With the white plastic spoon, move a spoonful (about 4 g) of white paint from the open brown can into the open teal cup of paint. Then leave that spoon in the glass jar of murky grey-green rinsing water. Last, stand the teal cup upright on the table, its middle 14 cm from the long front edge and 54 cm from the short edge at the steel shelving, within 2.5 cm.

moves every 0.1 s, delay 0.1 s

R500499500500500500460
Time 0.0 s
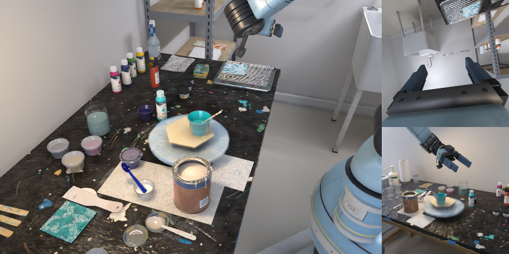C536 R559591499544542579413499549094e614500415

R495501497499498500460
R487504492497495500460
R474508484494490499460
R462512475491484498460
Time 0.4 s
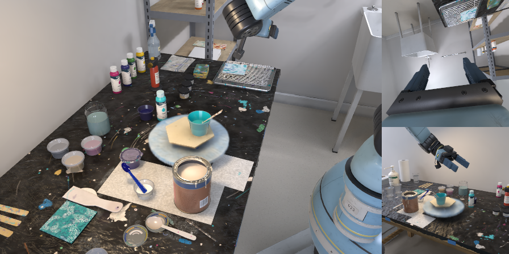C536 R553593496538546580410501543074e613500415

R453516466488480498462
R451518460487479498500
R452519456488479497500
R456520454489479497500
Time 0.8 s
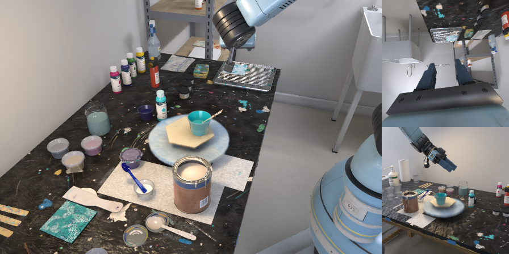C536 R536600482519557580402509517043e611500414

R459521451489479497500
R461521448489479497500
R465522447490479498500
R469522446490479498500
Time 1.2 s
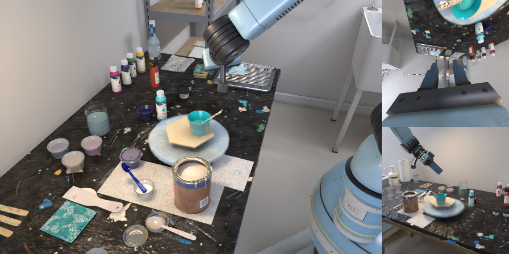C536 R518609461499568573402514485036e607501412

R472523444490480497500
R475525442491480497500
R478526441492480498500
R482526441492481498500e485504499
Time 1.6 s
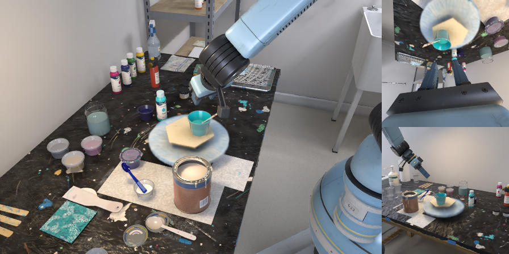C536 R506620437482578560412514455036e602502410

R485527440491481497500
R488527439491481497500
R491527438492481498500
R494527439493481498500
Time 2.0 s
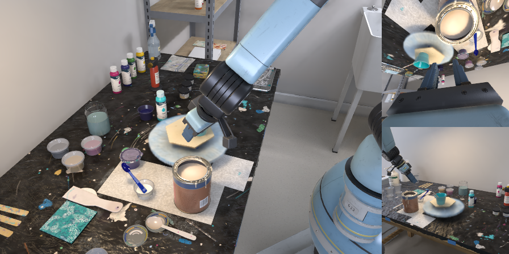C536 R499633407469585542431510429036e592505408

R497527440493481498500
R500528439493481498500
R502527443493483499500
R503528449494485499500
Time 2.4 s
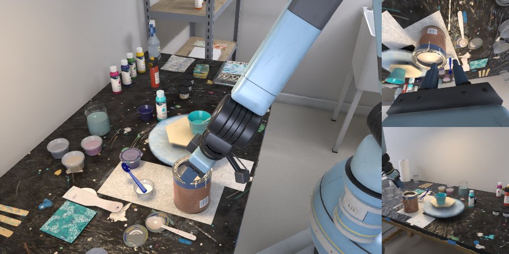C536 R498644385463589526450505414036e586507405

R502529464495489499500e473513494
R498532480497494499500
R495533494498497500500
R495532499
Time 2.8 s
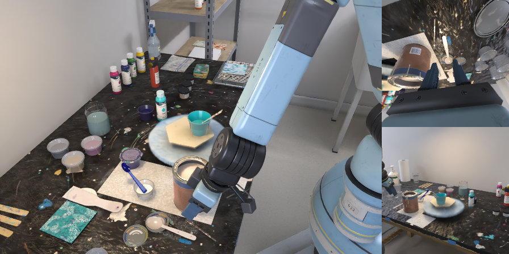C536 R498657371461591516462500407036e574513402

R496525503
R497517502
R498509502
hold
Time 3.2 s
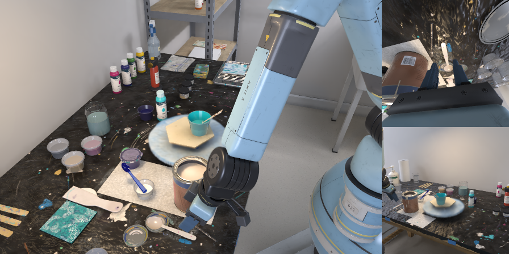C536 R496668372461591515463500407036e565518399

hold
hold
hold
hold
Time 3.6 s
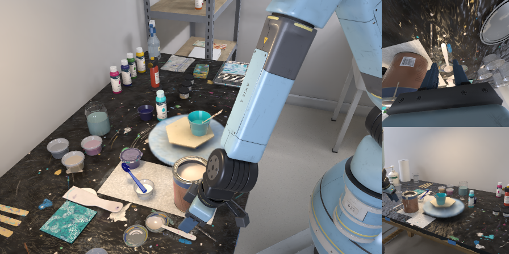C536 R496668372461591515463500407036e564519398

R501497501
hold
hold
hold
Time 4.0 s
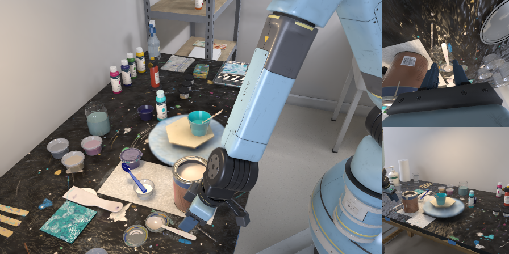C536 R496668372461591515463500407036e564519399

R499502500500500500486
R497507500
R495514501
R494519501
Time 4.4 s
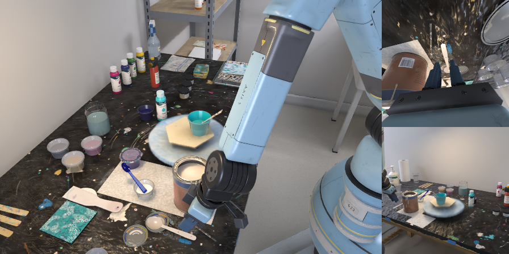C536 R495670372461591515463500407022e563520398

R494519501
R495517501
R496513502
R497511501
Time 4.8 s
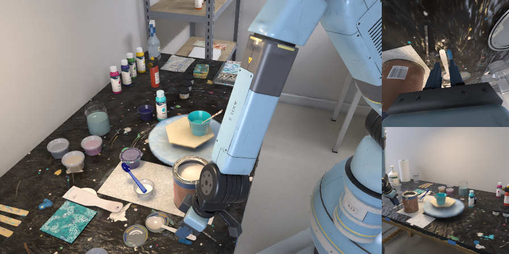C536 R492679373461591515463500407022e554526396

R499506501
R500504500
hold
R500500500
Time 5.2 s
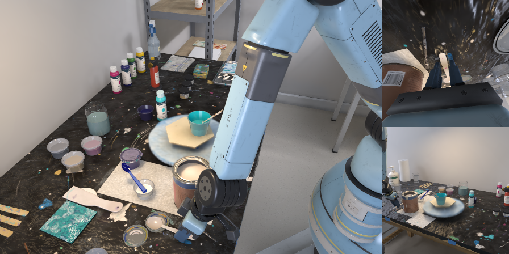C536 R492681373461591516463500407022e552528396

hold
hold
R500500500500500500497
hold
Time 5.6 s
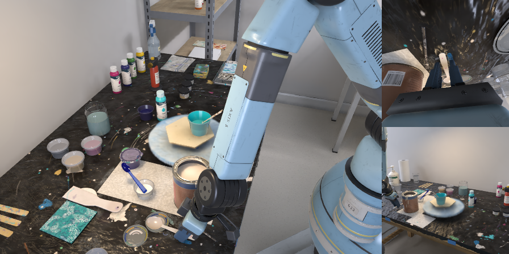C536 R492681373461591516463500407022e552528396

R500500500500500500496
hold
R500500500500500500497
hold
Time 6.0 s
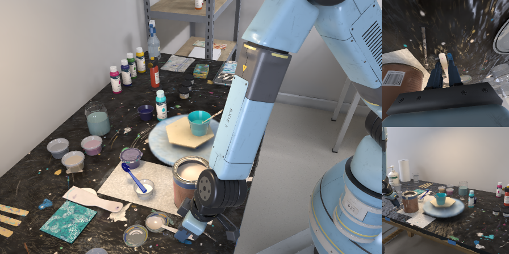C536 R492681373461591516463500407016e552528395

R500500501500500500497
hold
hold
hold
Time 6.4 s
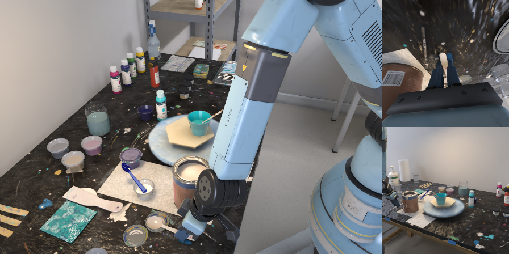C536 R492681373461591515463500407014e552528396

R500497501
R500494501
R500485500500501500500e508493505
R501475499500502499500e515487508
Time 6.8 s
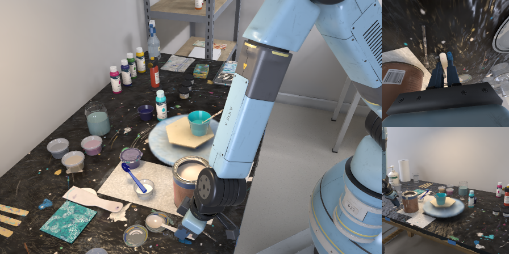C536 R492680373461591516463500407014e553528396

R500465498499504498500e521483512
R499457496497506496500e524481518
R498452495496509494500e523483523
R497450494496510493500e521486524
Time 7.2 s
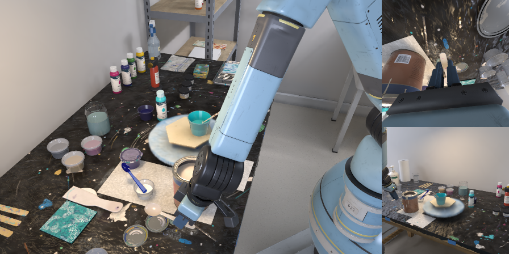C536 R491665372466593516456499410014e561521401

R497452495496510493500
R498454497496511493500
R502461500495512493500
R507470504494513493500
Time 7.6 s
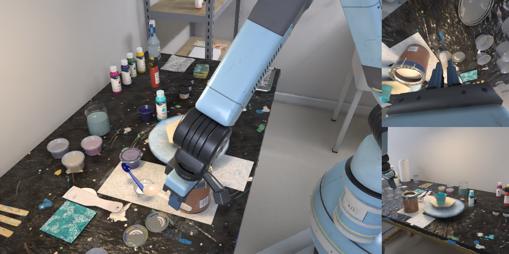C536 R490645370478596515442499418014e570515410

R511480510494515494500
R514487514493516495500
R516491516493516495500
R515491517493515495500
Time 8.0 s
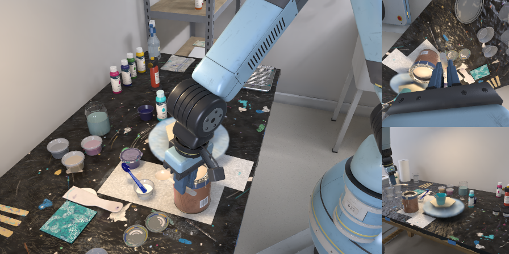C536 R496637375490599508424497435014e578511416

R514491517493515495500
R514491518494515495500
R514492518494515494500
R513494518493514494500
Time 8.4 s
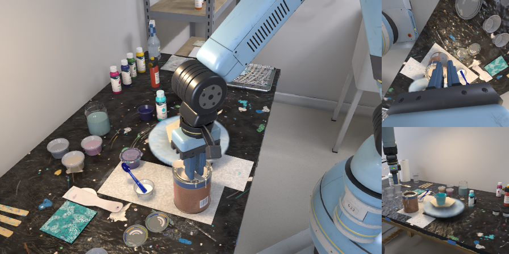C536 R501634381497600501413498451014e583509419

R510497516493512495500
R506501512493508496500
R503504507494504497500
R502505503496501498500
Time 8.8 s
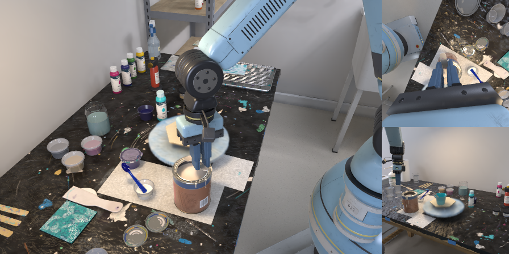C536 R505634387504599490406500466014e586508423

R501503501497500499500
R500501501
hold
hold
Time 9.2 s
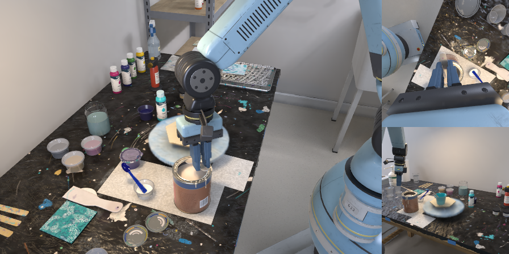C536 R505636388505599487406500466014e585509426

R498510501499500500497
R496520502
R496526505498500499500
R498524507498500499500
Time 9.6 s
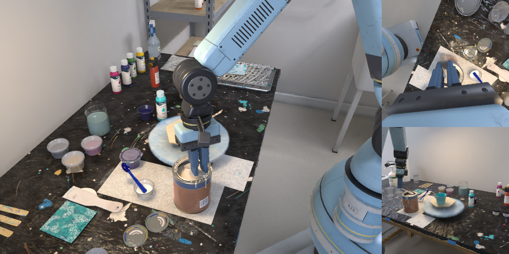C536 R504642388505599485406500466014e581511427

R497523510
R497518509
R498510506
hold
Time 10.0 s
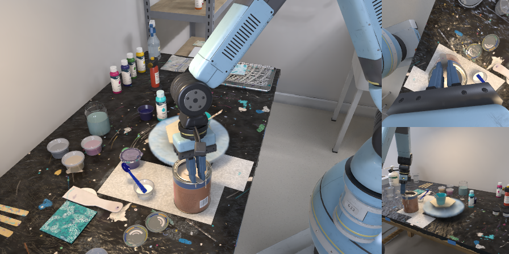C536 R502651392506598484406500466014e573516432

R501499501
hold
hold
R503496493513500505500e504493480
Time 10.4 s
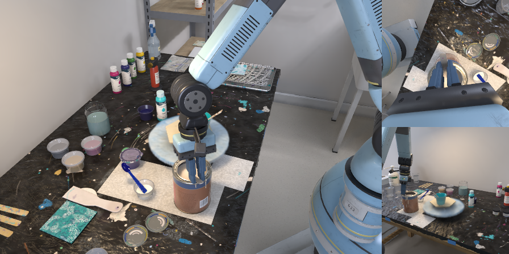C536 R503651392506599484406500466014e573516432

R506492485527500510500e508488457
R507481480534499512500e511486448
R506474485534500512500e509491457
R503475490524500510500
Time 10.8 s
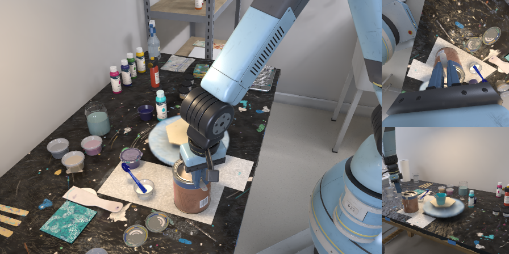C536 R505645386491596527406501466014e577511414

R500483496512500506500
R500491500
hold
hold
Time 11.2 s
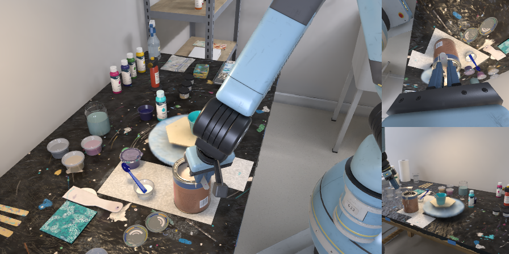C536 R505641385487592537406500466014e579510410

R501499500
hold
hold
hold
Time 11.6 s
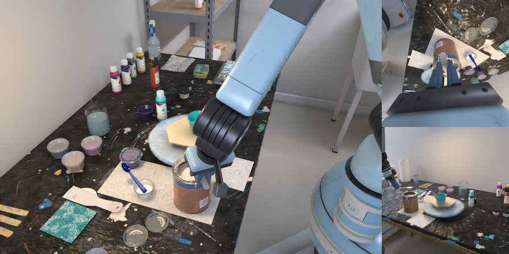C536 R505641385487592537406500466014e579510410

hold
hold
hold
hold
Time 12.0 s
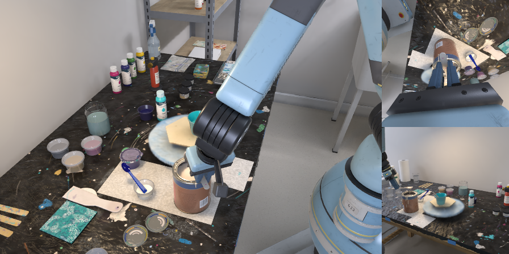C536 R505641385487592537406500466014e579510410

hold
hold
hold
hold
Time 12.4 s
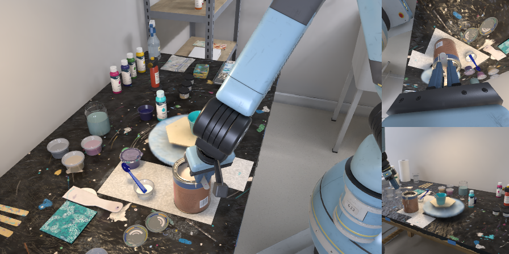C536 R505641385487592537406500466014e579510410

hold
hold
hold
hold
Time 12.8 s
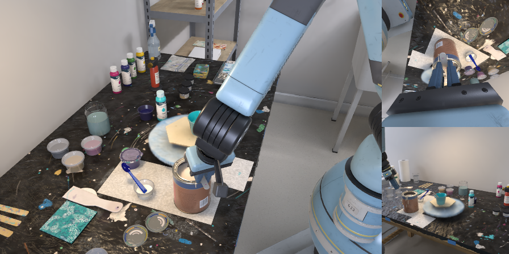C536 R505641385487592537406500466014e579510410

hold
hold
R501499503
R501499507
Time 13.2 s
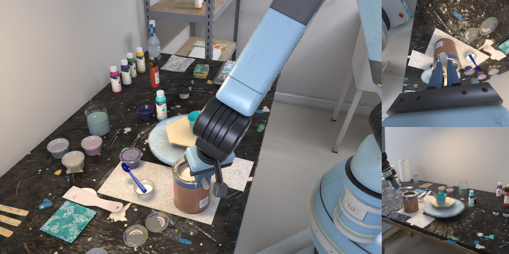C536 R505641385487592537406500466014e579510411

R502499513
R503499518
R503498522
R503498523
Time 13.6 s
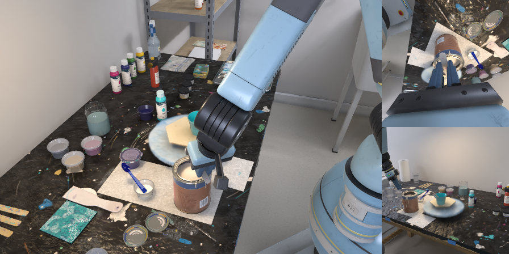C536 R506641391487592537406500466014e581510412

R503499525
R503499525
R503499526
R504499525
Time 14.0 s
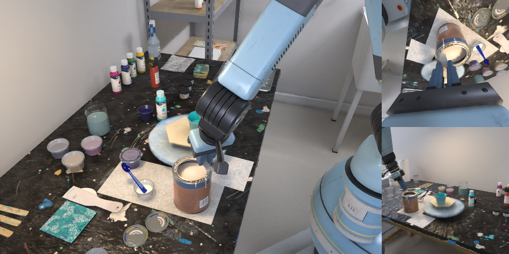C536 R507641401487592536406500466014e584508414

R504499526
R504498525499500500500
R503499525
R503499525
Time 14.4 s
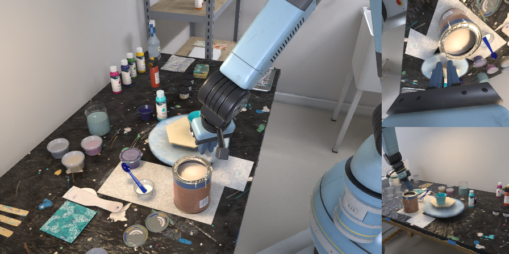C536 R509641412487592536406500466014e588507417

R503499525
R504499525
R503499525
R503498526
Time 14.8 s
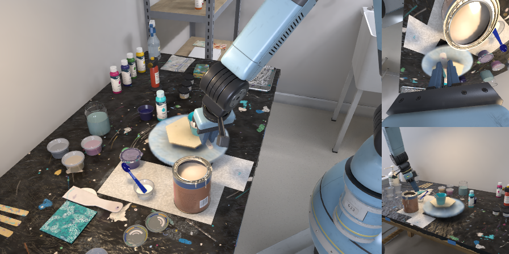C536 R510642423487593535406500466014e591506419

R503498526
R504499525499500499500
R503498521497500499500
R502495518495500498500
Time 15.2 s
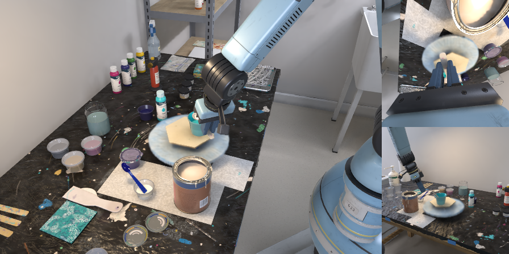C536 R511642433488593534406500466014e593505422

R502492512491500496500
R501489508487500495500
R500487504484500495500
R499486503483500494500
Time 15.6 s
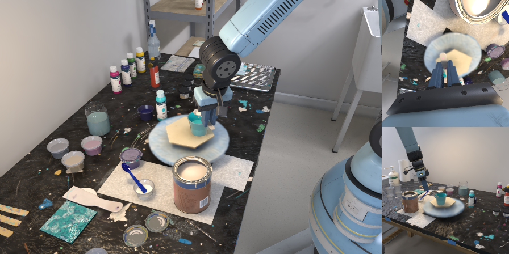C536 R511638438493598520406500466014e597505427

R499487503482500493500
R499487504482500493500e500507531
R499488506482500494500e499509532
R498488507482500494500
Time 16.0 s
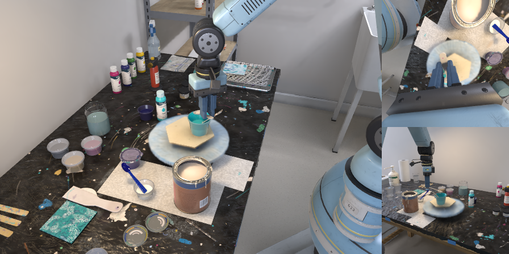C536 R511633440502600494406500466014e598507437

R498488507482500493500
R497489509482500493500
R497490510482500493500
R497490511482500493500
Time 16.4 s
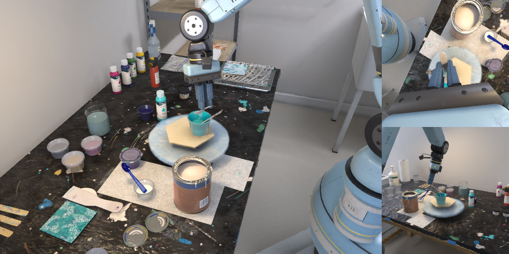C536 R510628444513593465406500466014e595514454

R496490512482500494500
R496492513481500494500
R496493513482500493500
R495494513483500493500
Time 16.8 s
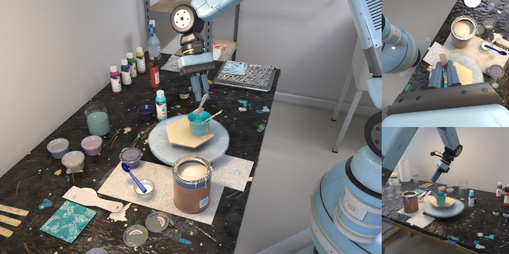C536 R508625448520581445406500466014e592520465

R496495512484500494500
R497496512486500495500
R497497508490500496500
R498498505493500498500
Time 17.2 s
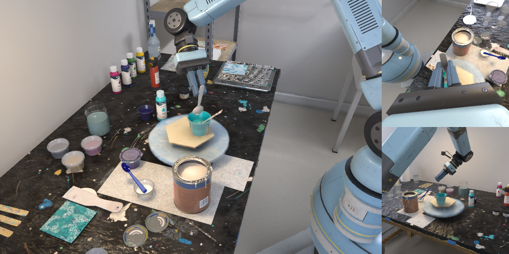C536 R506624454526564428406500466014e587533480

hold
hold
hold
hold
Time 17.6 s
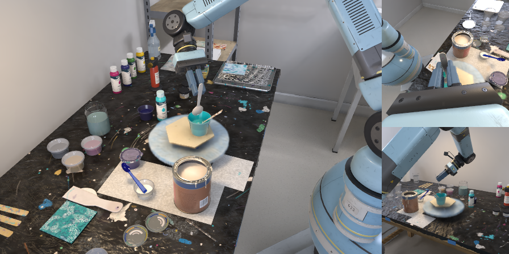C536 R506623454527562426406500466014e587534481

hold
hold
hold
hold
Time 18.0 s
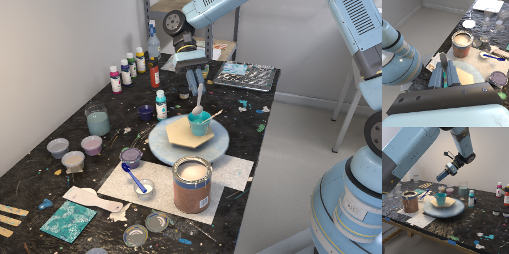C536 R506623454527562426406500466014e587534481

hold
hold
hold
hold
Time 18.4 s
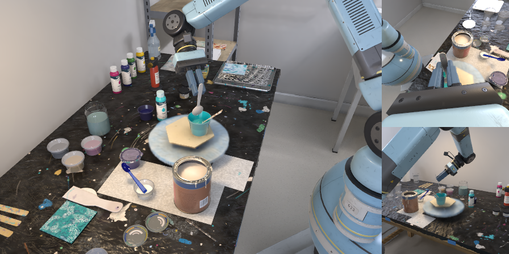C536 R506623454527562426406500466014e587534481

hold
hold
R501497498503500501500
R502495494508500502500
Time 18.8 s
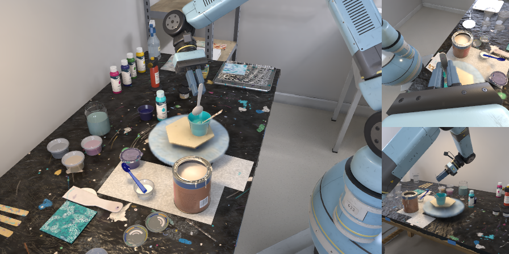C536 R506623454526562426406500466014e587534481

R504493487515500505500
R504493480519500507500
R503496468519500507500
R501501458517500506500
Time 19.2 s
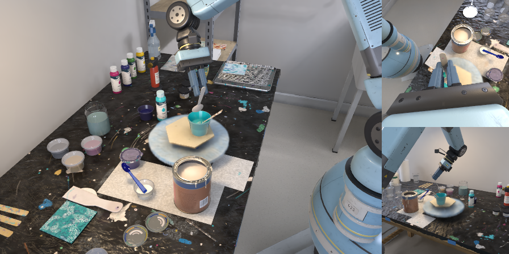C536 R507621447521579442406500466014e591524470

R499503450515500506500
R498505446513500505500
R498507443512500505500
R498507442512500505500
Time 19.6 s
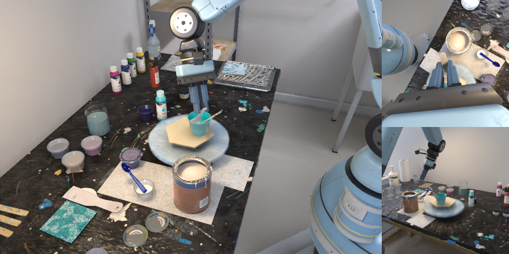C536 R506624425515590460406500466014e593513451

R498507443512500505500
R498507444512500504500
R498508447511500504500
R498510452510500504500e489499476
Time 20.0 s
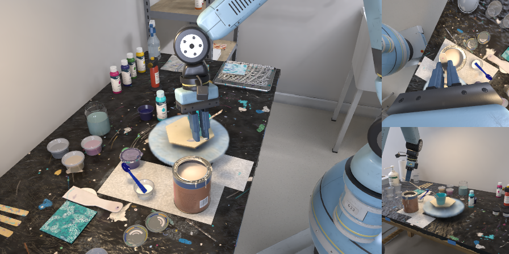C536 R505627401509597477406500466014e591509435

R498513466508500503500
R499515479505500502500
R500513491
R501511497
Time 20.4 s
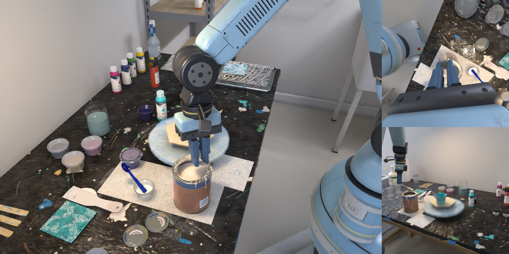C536 R504634388505599487406500466014e586509428

R500515501499500500500
R499521503498500500500
R498524506498500499500
R497524509498500499500
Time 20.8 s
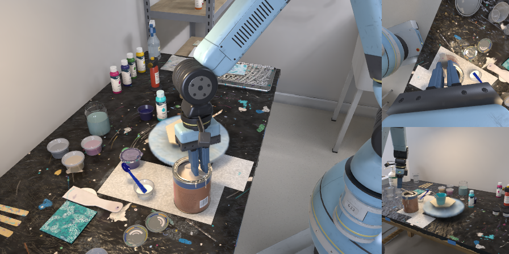C536 R504642388505599485406500466014e581512429

R497523510
R497519510
R498510506
hold
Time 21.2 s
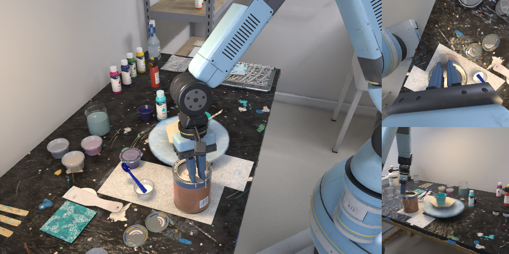C536 R502651392506598484406500466014e573517434

hold
R504497493513500505500e505492477
R507492485527500510500e508486455
R508481480534500513500e511486447
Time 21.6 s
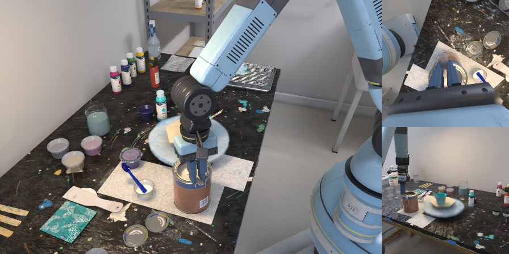C536 R504650389500600502406501466014e575514425

R506473485534500513500e509490456
R503475490524500510500e507494470
R500483497512500505500e506496482
R500492500
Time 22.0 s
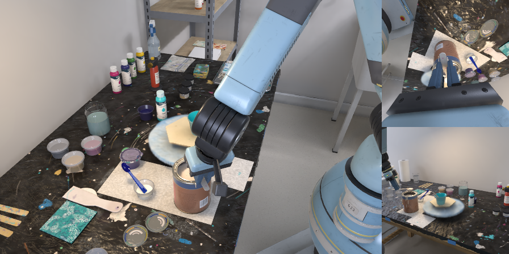C536 R505642385487593535406500466014e578511413

hold
hold
hold
hold
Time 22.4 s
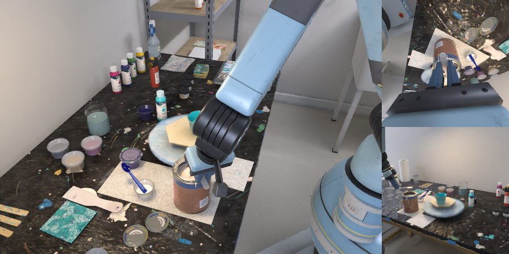C536 R505641385487592537406500466014e578511411

hold
hold
hold
hold
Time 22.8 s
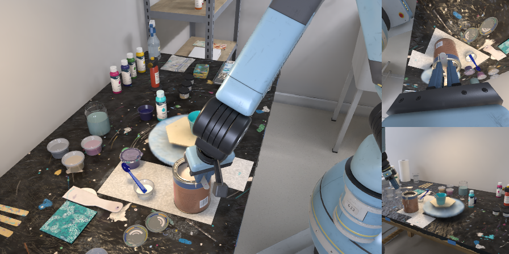C536 R505641385487592537406500466014e578511411

hold
hold
hold
hold
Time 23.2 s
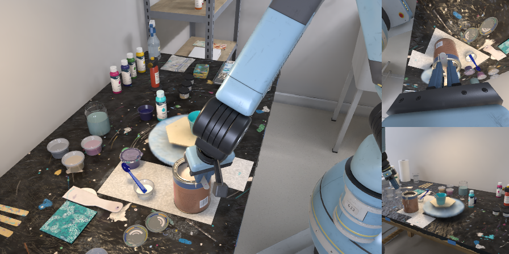C536 R505641385487592537406500466014e578511411

hold
hold
hold
hold
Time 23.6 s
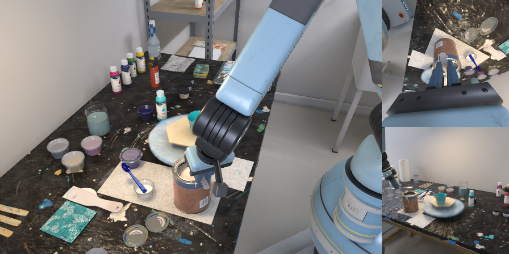C536 R505641385487592537406500466014e578511411

hold
hold
hold
hold
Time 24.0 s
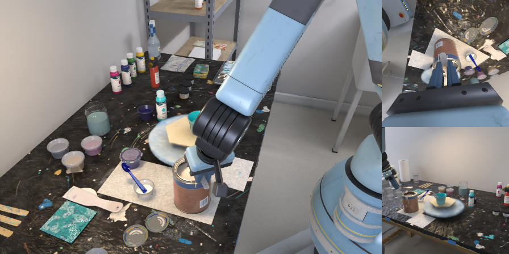C536 R505641385487592537406500466014e578511411

hold
R501498503
R501499507
R502499513
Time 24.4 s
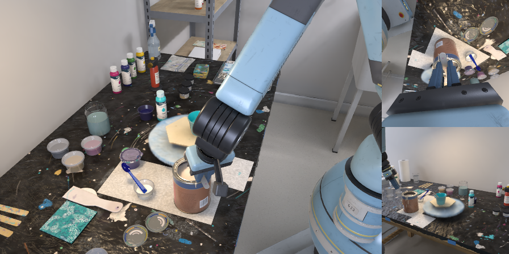C536 R505641386487592537406500466014e579510411

R503499517
R504498521
R503499523
R503499525
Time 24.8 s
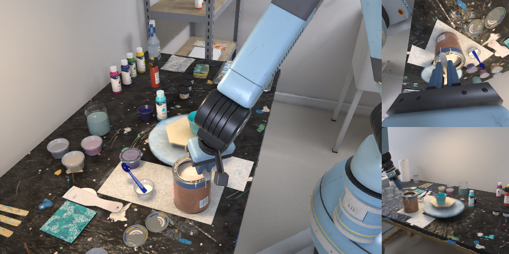C536 R506641393487592536406500466014e581509413

R503499526
R503498526
R504499525
R504499525
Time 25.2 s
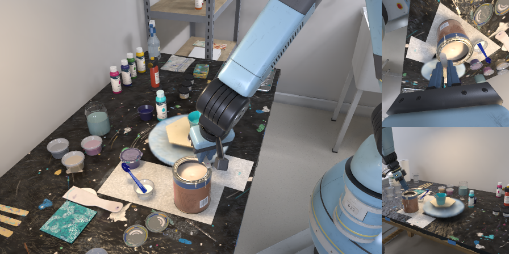C536 R508641405487592536406500466014e586507416

R503499526
R503499525499500500500
R503499525
R504499525
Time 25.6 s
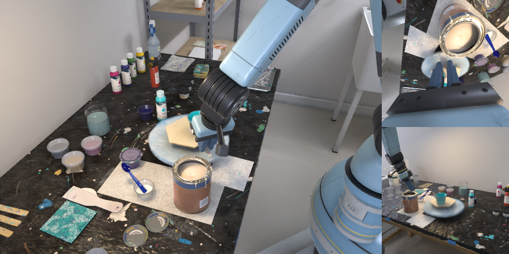C536 R509642415487593536406500466014e589507418

R503499525
R503499525
R503499526
R504499526
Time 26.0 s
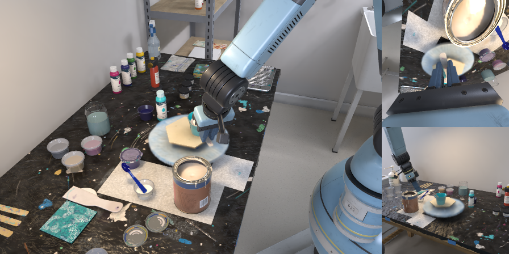C536 R510642425487593535406500466014e591506421

R503498525499500500500
R503497521497500499500
R503495517495500498500e507500513
R502492512491500496500
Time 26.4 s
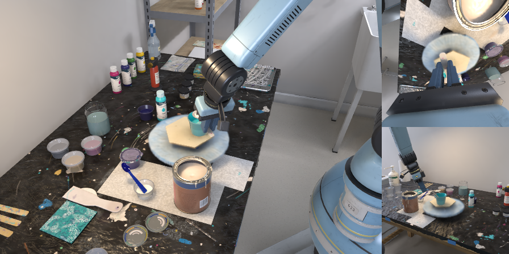C536 R511641436488594532406500466014e595505425

R501490508487500495500
R500488504484500494500
R499486503483500494500
R499486504482500494500
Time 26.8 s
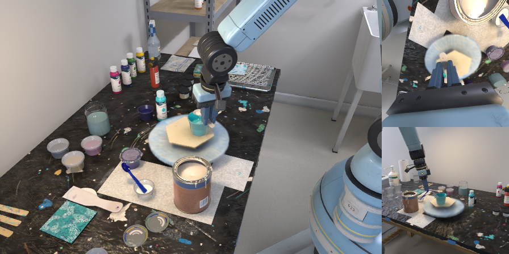C536 R511637438495599514406500466014e598505431

R499487505482500494500
R498488506482500493500
R498488506482500493500
R498489508482500493500
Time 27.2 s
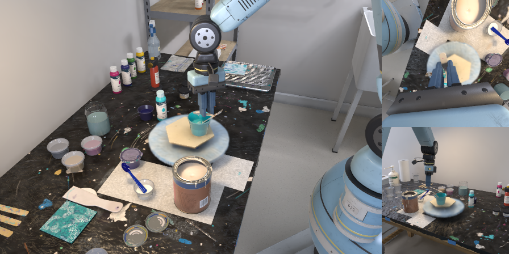C536 R511632440505599488406500466014e598508441

R497489509482500494500
R497489510482500494500
R497490511482500493500
R496491511482500493500
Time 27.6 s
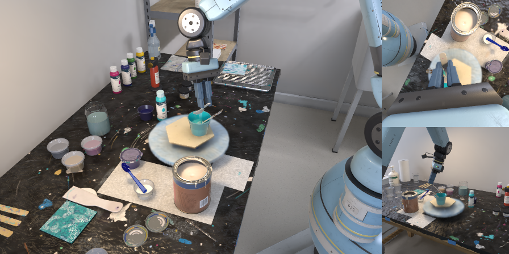C536 R509627445515590459406500466014e595516459

R496492512482500493500
R496492513482500493500e490528540
R495494514482500494500e490530539
R496495513484500494500
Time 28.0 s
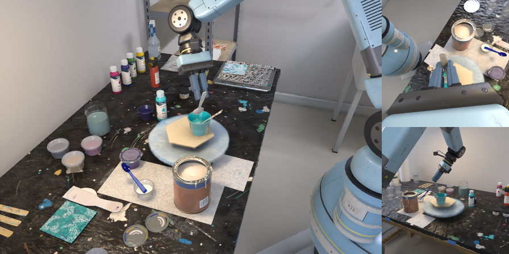C536 R507624450523574437406500466014e591527475

R497496511486500495500
R497497508490500496500
R498498505493500498500
R499499501497500499500
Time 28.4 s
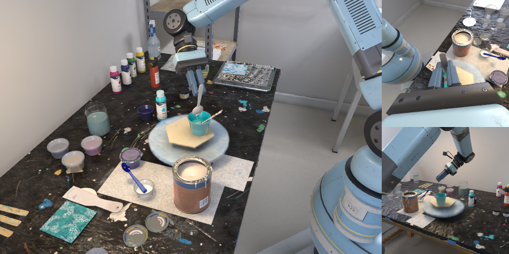C536 R506624454527562426406500466014e588535483

hold
R500499500500500500500
hold
hold
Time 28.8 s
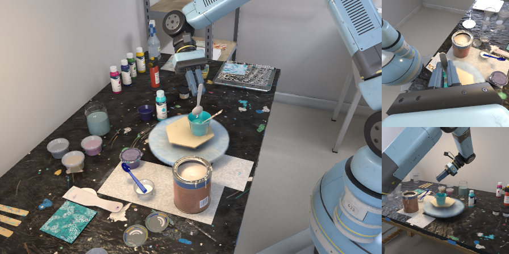C536 R506624454527562426406500466014e588536484

hold
hold
hold
hold
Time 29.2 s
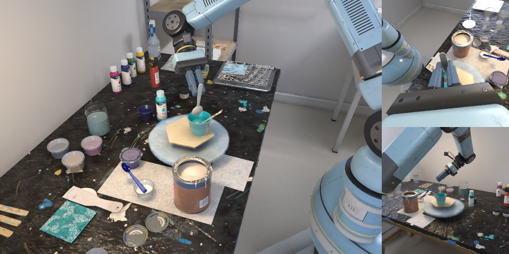C536 R506624454527562426406500466014e588536484

hold
R501494498502500500500
R501489497504501501500
R494484496506503502500
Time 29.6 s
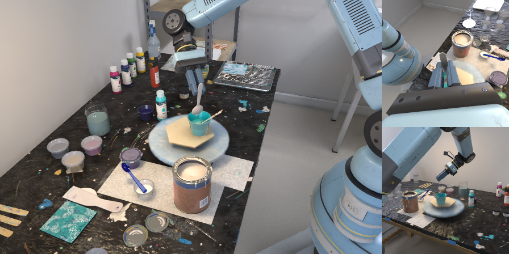C536 R506622453527563427406500466014e588535483

R485482498507507502500
R468485501507513502500
R454491506506518501500
R443497510504521500500
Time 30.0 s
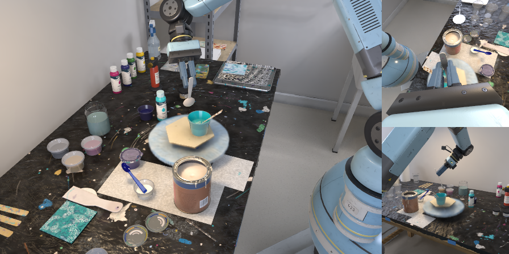C536 R493616454512571431401501483014e586530477

R439499512504523500500
R436499513504525501500
R434499514504526501500
R435501516502526501500
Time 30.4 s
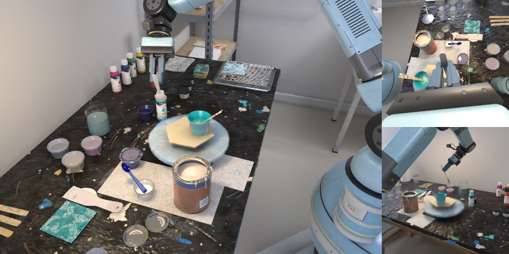C536 R470616459492575434401501513014e579534476

R436502517501525502500
R437504521499525502500
R437505523497526503500
R438507525496526504500
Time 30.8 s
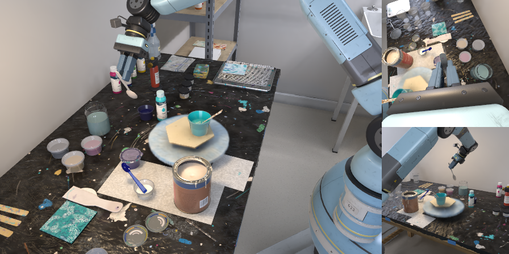C536 R443618467468574441412500548014e567542475

R440506524496525505500
R442507525496525505500
R446508524496524504500
R456510520496520503500
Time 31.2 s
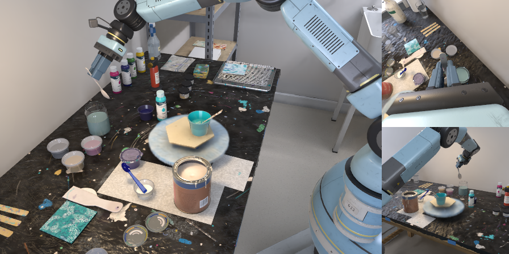C536 R418621477445569453435499576014e555552474

R467511515498515503500
R482510510499509502500
R493508504
R499503502
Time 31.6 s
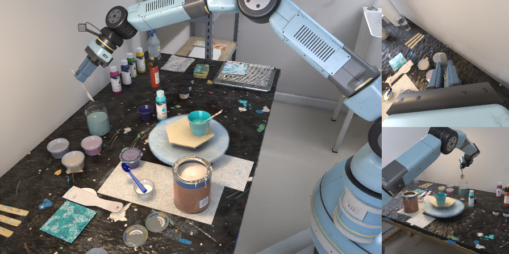C536 R406626482435566462449500586014e547561473

R500500500
hold
hold
hold
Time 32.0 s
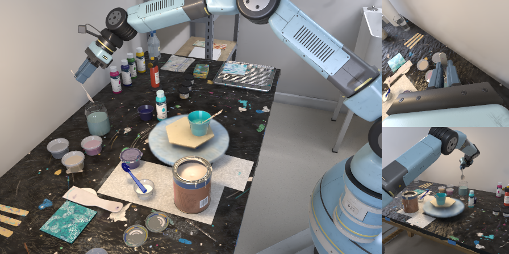C536 R405626482435566462450500586014e547561473

R501503500
R501508500
R501516501
R502523501
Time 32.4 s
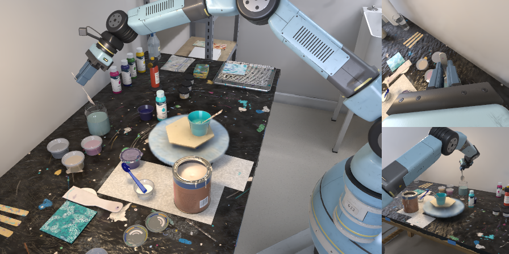C536 R406630482435566462450500586014e547563474

R504529502
R506530503
R508531504
R509530504
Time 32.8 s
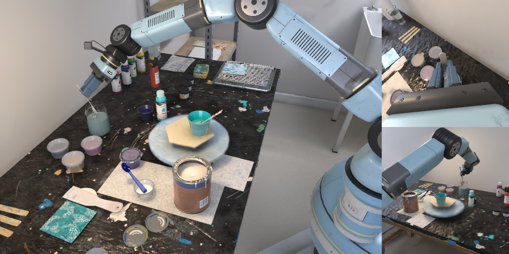C536 R407642483435566462450500586014e547566477

R509526504
R507522503
R504518502
R502512501
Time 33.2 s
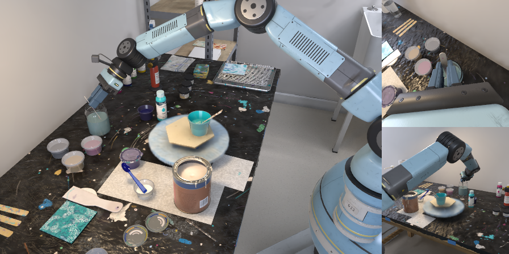C536 R410653485435566462450500586014e548570481

R501507500
R500504500
R500502499
hold
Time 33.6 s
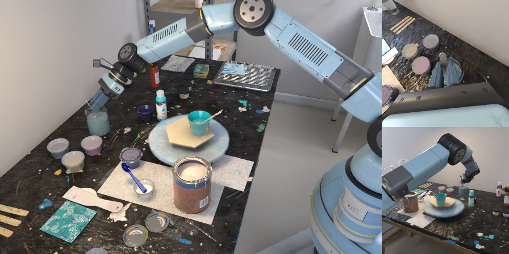C536 R410657485435566462450500586014e548573483

hold
hold
R501498500500500500505
hold
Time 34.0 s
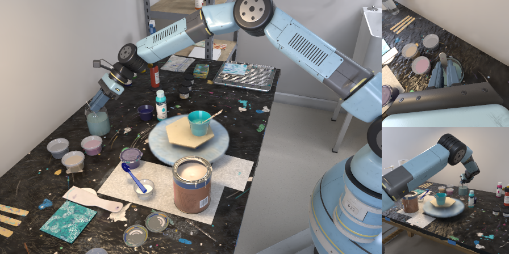C536 R411657484435566462450500586014e548573483

hold
R500499501
hold
hold
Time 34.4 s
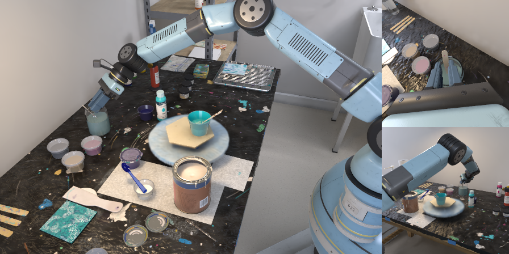C536 R411657485435566462450500586019e548573483

hold
hold
hold
R501496500
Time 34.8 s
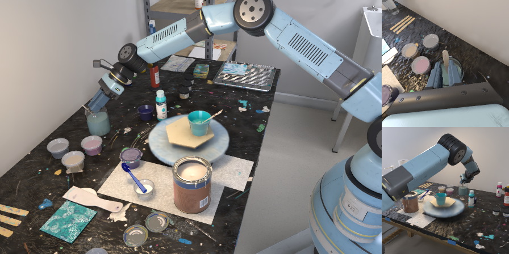C536 R411657485435566462450500586019e548573483

R502492501
R504485502
R506480503
R512472503500501499500
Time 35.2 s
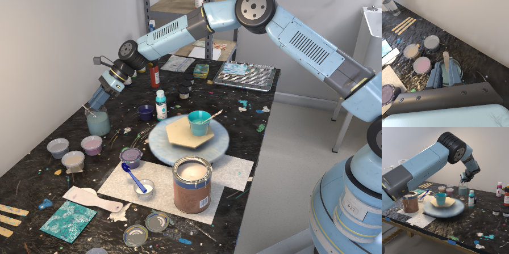C536 R412653485435566462450500586019e548571482

R519468503500503497540
R529465498499507492540
R539466492499511487540
R548465485500513484540
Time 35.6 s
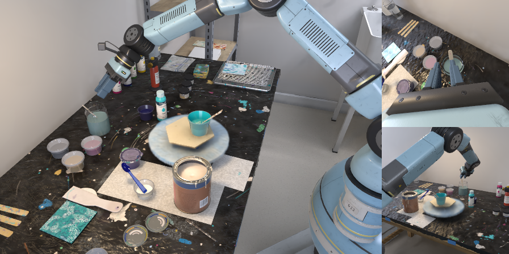C536 R421640485438570466456505590028e555558479

R554468483501515483540
R556471482501516485540
R557474483502517487540
R558478483503516488534
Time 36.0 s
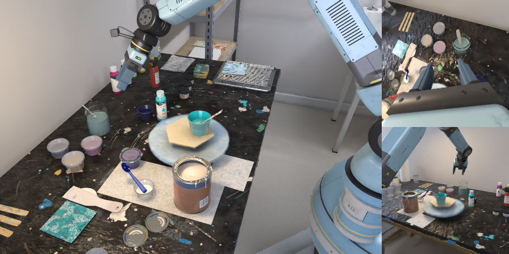C536 R446626477449584482482511598069e570526454

R559481482503516489500
R560486483503516491500
R560489483504515493500
R560494483504514495500
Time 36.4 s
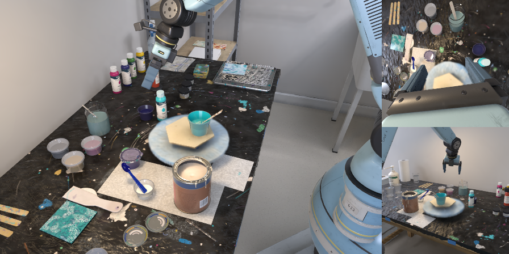C536 R471620469457590496507507600094e585511434

R560497482503514496500
R561502481503514498500
R561506480504513499500
R558509481503511500500
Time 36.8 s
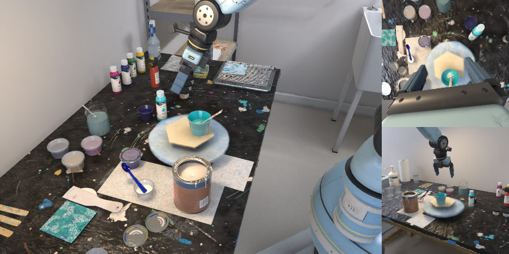C536 R494621462460591508525503597094e598504423

R550512483502510500500
R534518489501507500500
R517523494501504500500
R504527500501502500500
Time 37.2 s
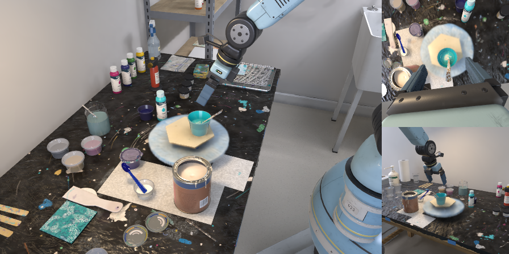C536 R511627456461591515536500593094e611500415

R496527502
R494521503
R496513501
R499505501
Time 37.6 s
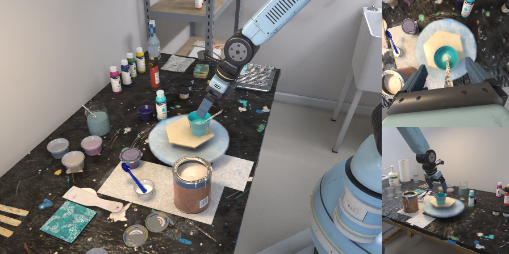C536 R510638457461591516538499593094e603502417

hold
hold
hold
R499502501
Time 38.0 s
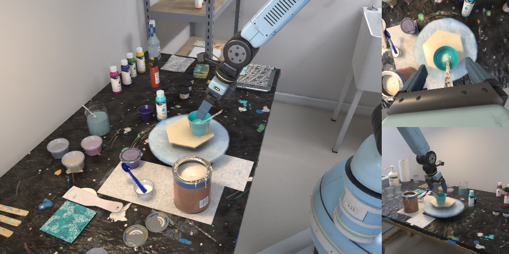C536 R510639457461591516538499593094e601503418

R497506502500500500497
R495512503
R493516504
R491518504500500500497
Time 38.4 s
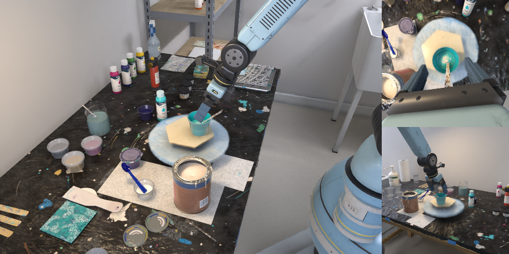C536 R508644458461591516538499593091e596504420

R492518504
R493516503
R495512502
R497508501
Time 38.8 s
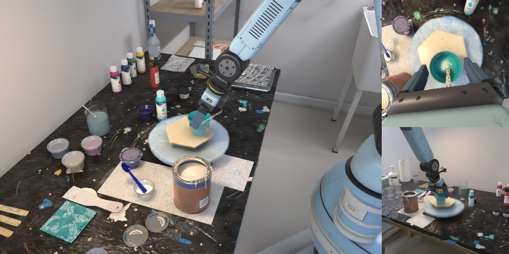C536 R505650459461591516537499593088e589507423

R498504502
hold
hold
R501499500499500500497
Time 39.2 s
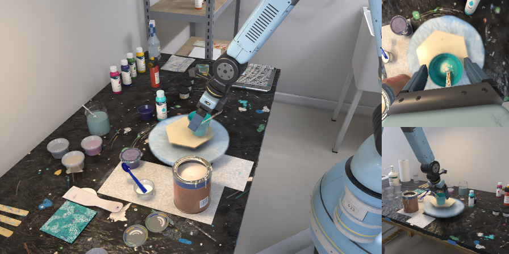C536 R504652460461591516538499593088e586508425

hold
hold
R500498500500500500497
hold
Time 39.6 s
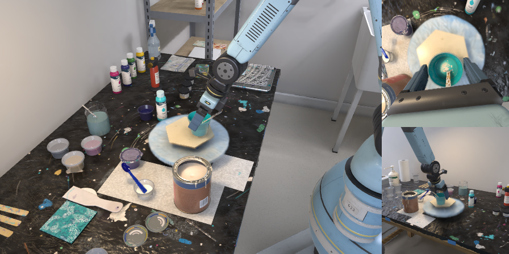C536 R504652460461591516538500593083e587508426

R500499500500500500497
hold
R501499500500500500497
hold
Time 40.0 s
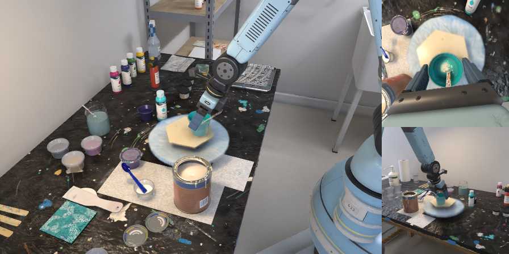C536 R504652460461591516538500593077e587508426

R500499500500500501497
R500499500
R501499500500500500497
hold
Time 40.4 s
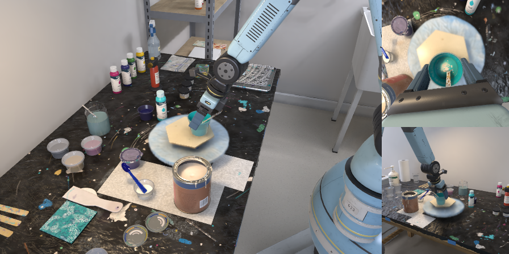C536 R504652460460591516538500593074e587508426

hold
hold
R500499500500500500497
hold
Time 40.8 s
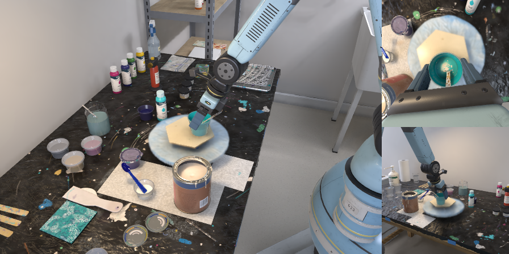C536 R504652460461591516537500593072e587508426

hold
hold
R501496501
R501494501
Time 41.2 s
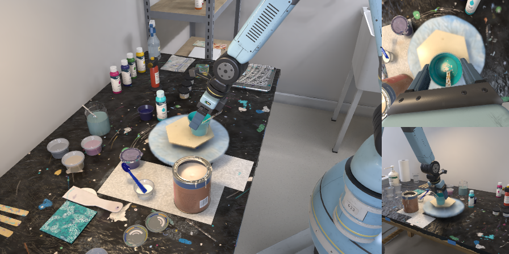C536 R504652460461591516537500593072e587508426

R502490503500501500500
R504488505
R509487511500503500500
R513490518500504500500
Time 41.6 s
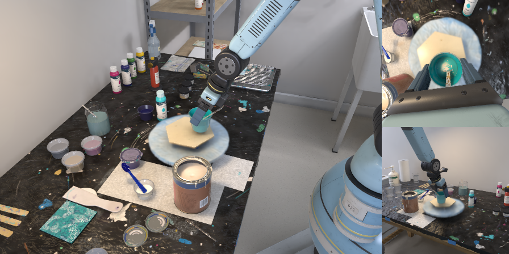C536 R506648462461591517540500592072e591507425

R518495524500506500500
R522498528500507500500
R523499530500507500500
R523499531501507500500
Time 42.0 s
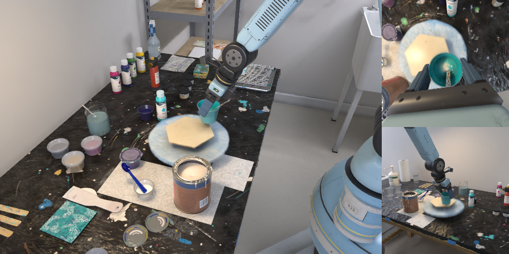C536 R513647472463591520547500588072e594506427

R524500532501507500500
R524500531500507500500
R524501531500507500500
R522504529500506500500
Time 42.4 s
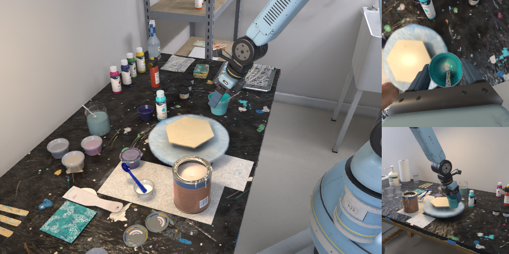C536 R523648485465591524556500583072e598506431

R520508526500504500500
R518512524500503500500
R515517520
R512522516
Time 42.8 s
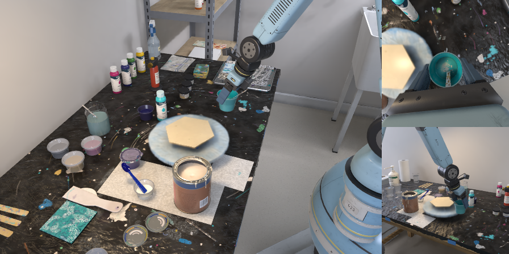C536 R531652496466591526560500580072e600507439

R509524510
R505524505
R502522502
R501520501
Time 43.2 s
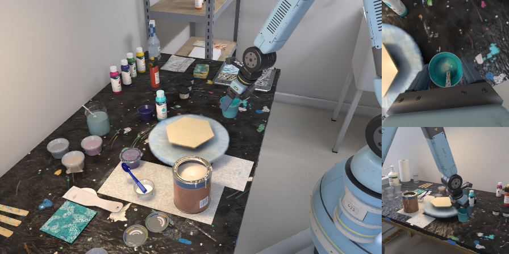C536 R535663500466591526560500580072e597512451

R501516500
R500512500
R500508500
R500507500
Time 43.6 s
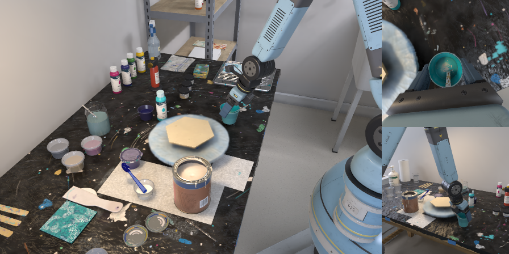C536 R535670500466591526560500580072e593516457

R501504500
R500502500
hold
R500500500
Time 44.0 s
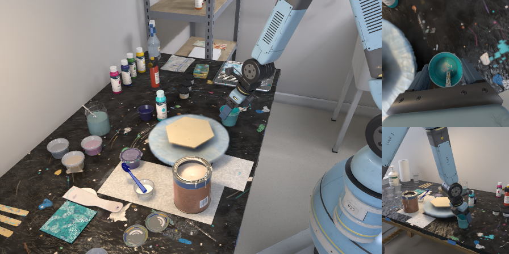C536 R535672500466591526561500580072e592517459

hold
hold
R500500500500500500522
hold
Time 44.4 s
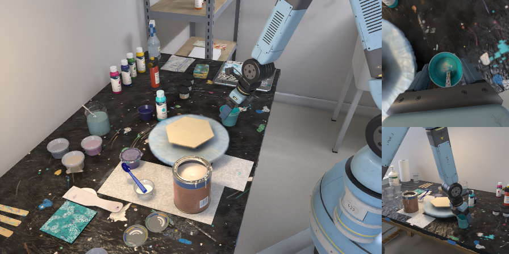C536 R535672500466590526561500580072e592517459

hold
hold
hold
hold
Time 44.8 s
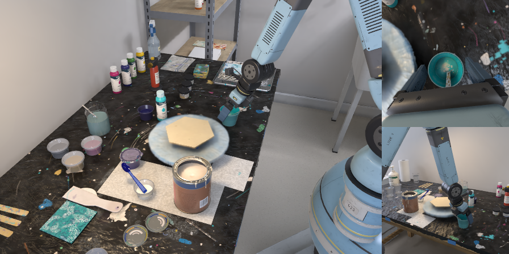C536 R535672500466591526561500580094e592517459

R501497500
R501495500
R502491499
R502486499
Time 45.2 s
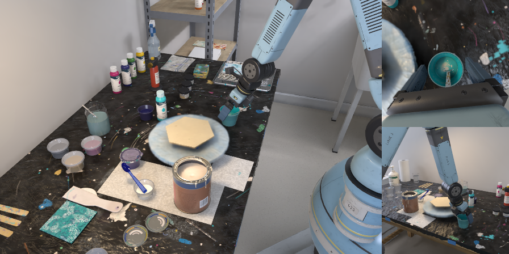C536 R535671500466591526561500580094e592517458

R503480498
R503476498
R503470498
R503465498
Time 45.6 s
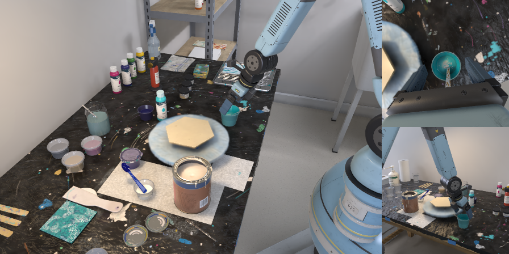C536 R536663499466590526561500580094e597512452

R504462497
R504463498
R503469498
R501478499
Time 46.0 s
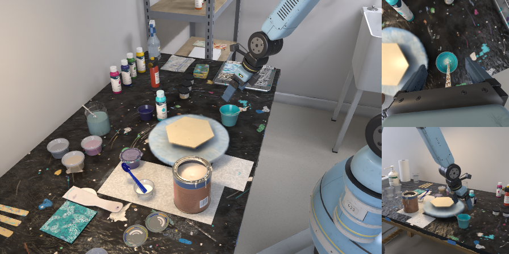C536 R537647498466590526561500580094e606506440

R500487500
R500494500
hold
R501499500
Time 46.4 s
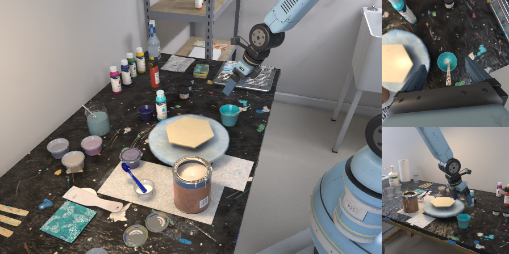C536 R537643497466591526561500580094e610503435

hold
hold
hold
hold
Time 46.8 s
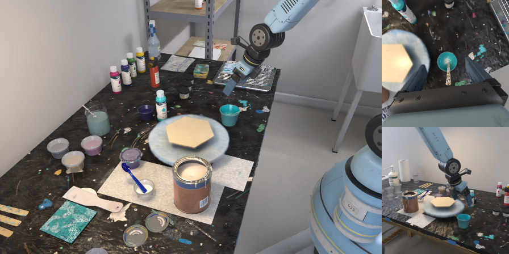C536 R538643497466591526561500580094e610503435

hold
hold
hold
hold
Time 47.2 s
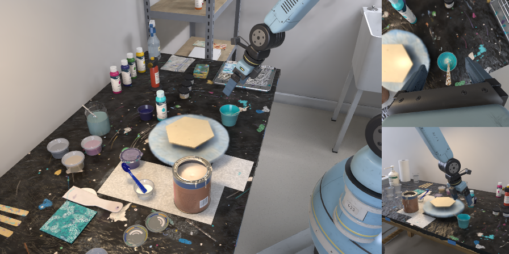C536 R538643497466591526561500580094e610503436

hold
hold
hold
hold
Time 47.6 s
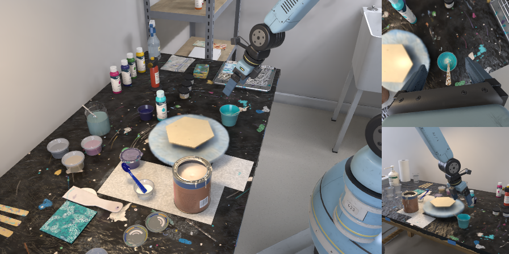C536 R538643497466591526561500580094e610503436

hold
hold
hold
hold
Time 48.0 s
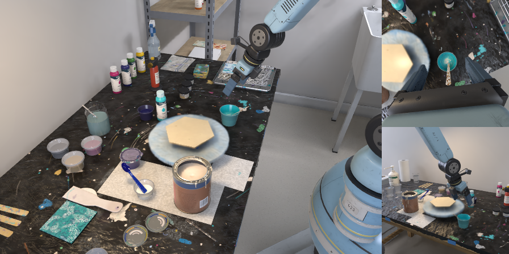C536 R538643497466591526561500580094e610503436

done
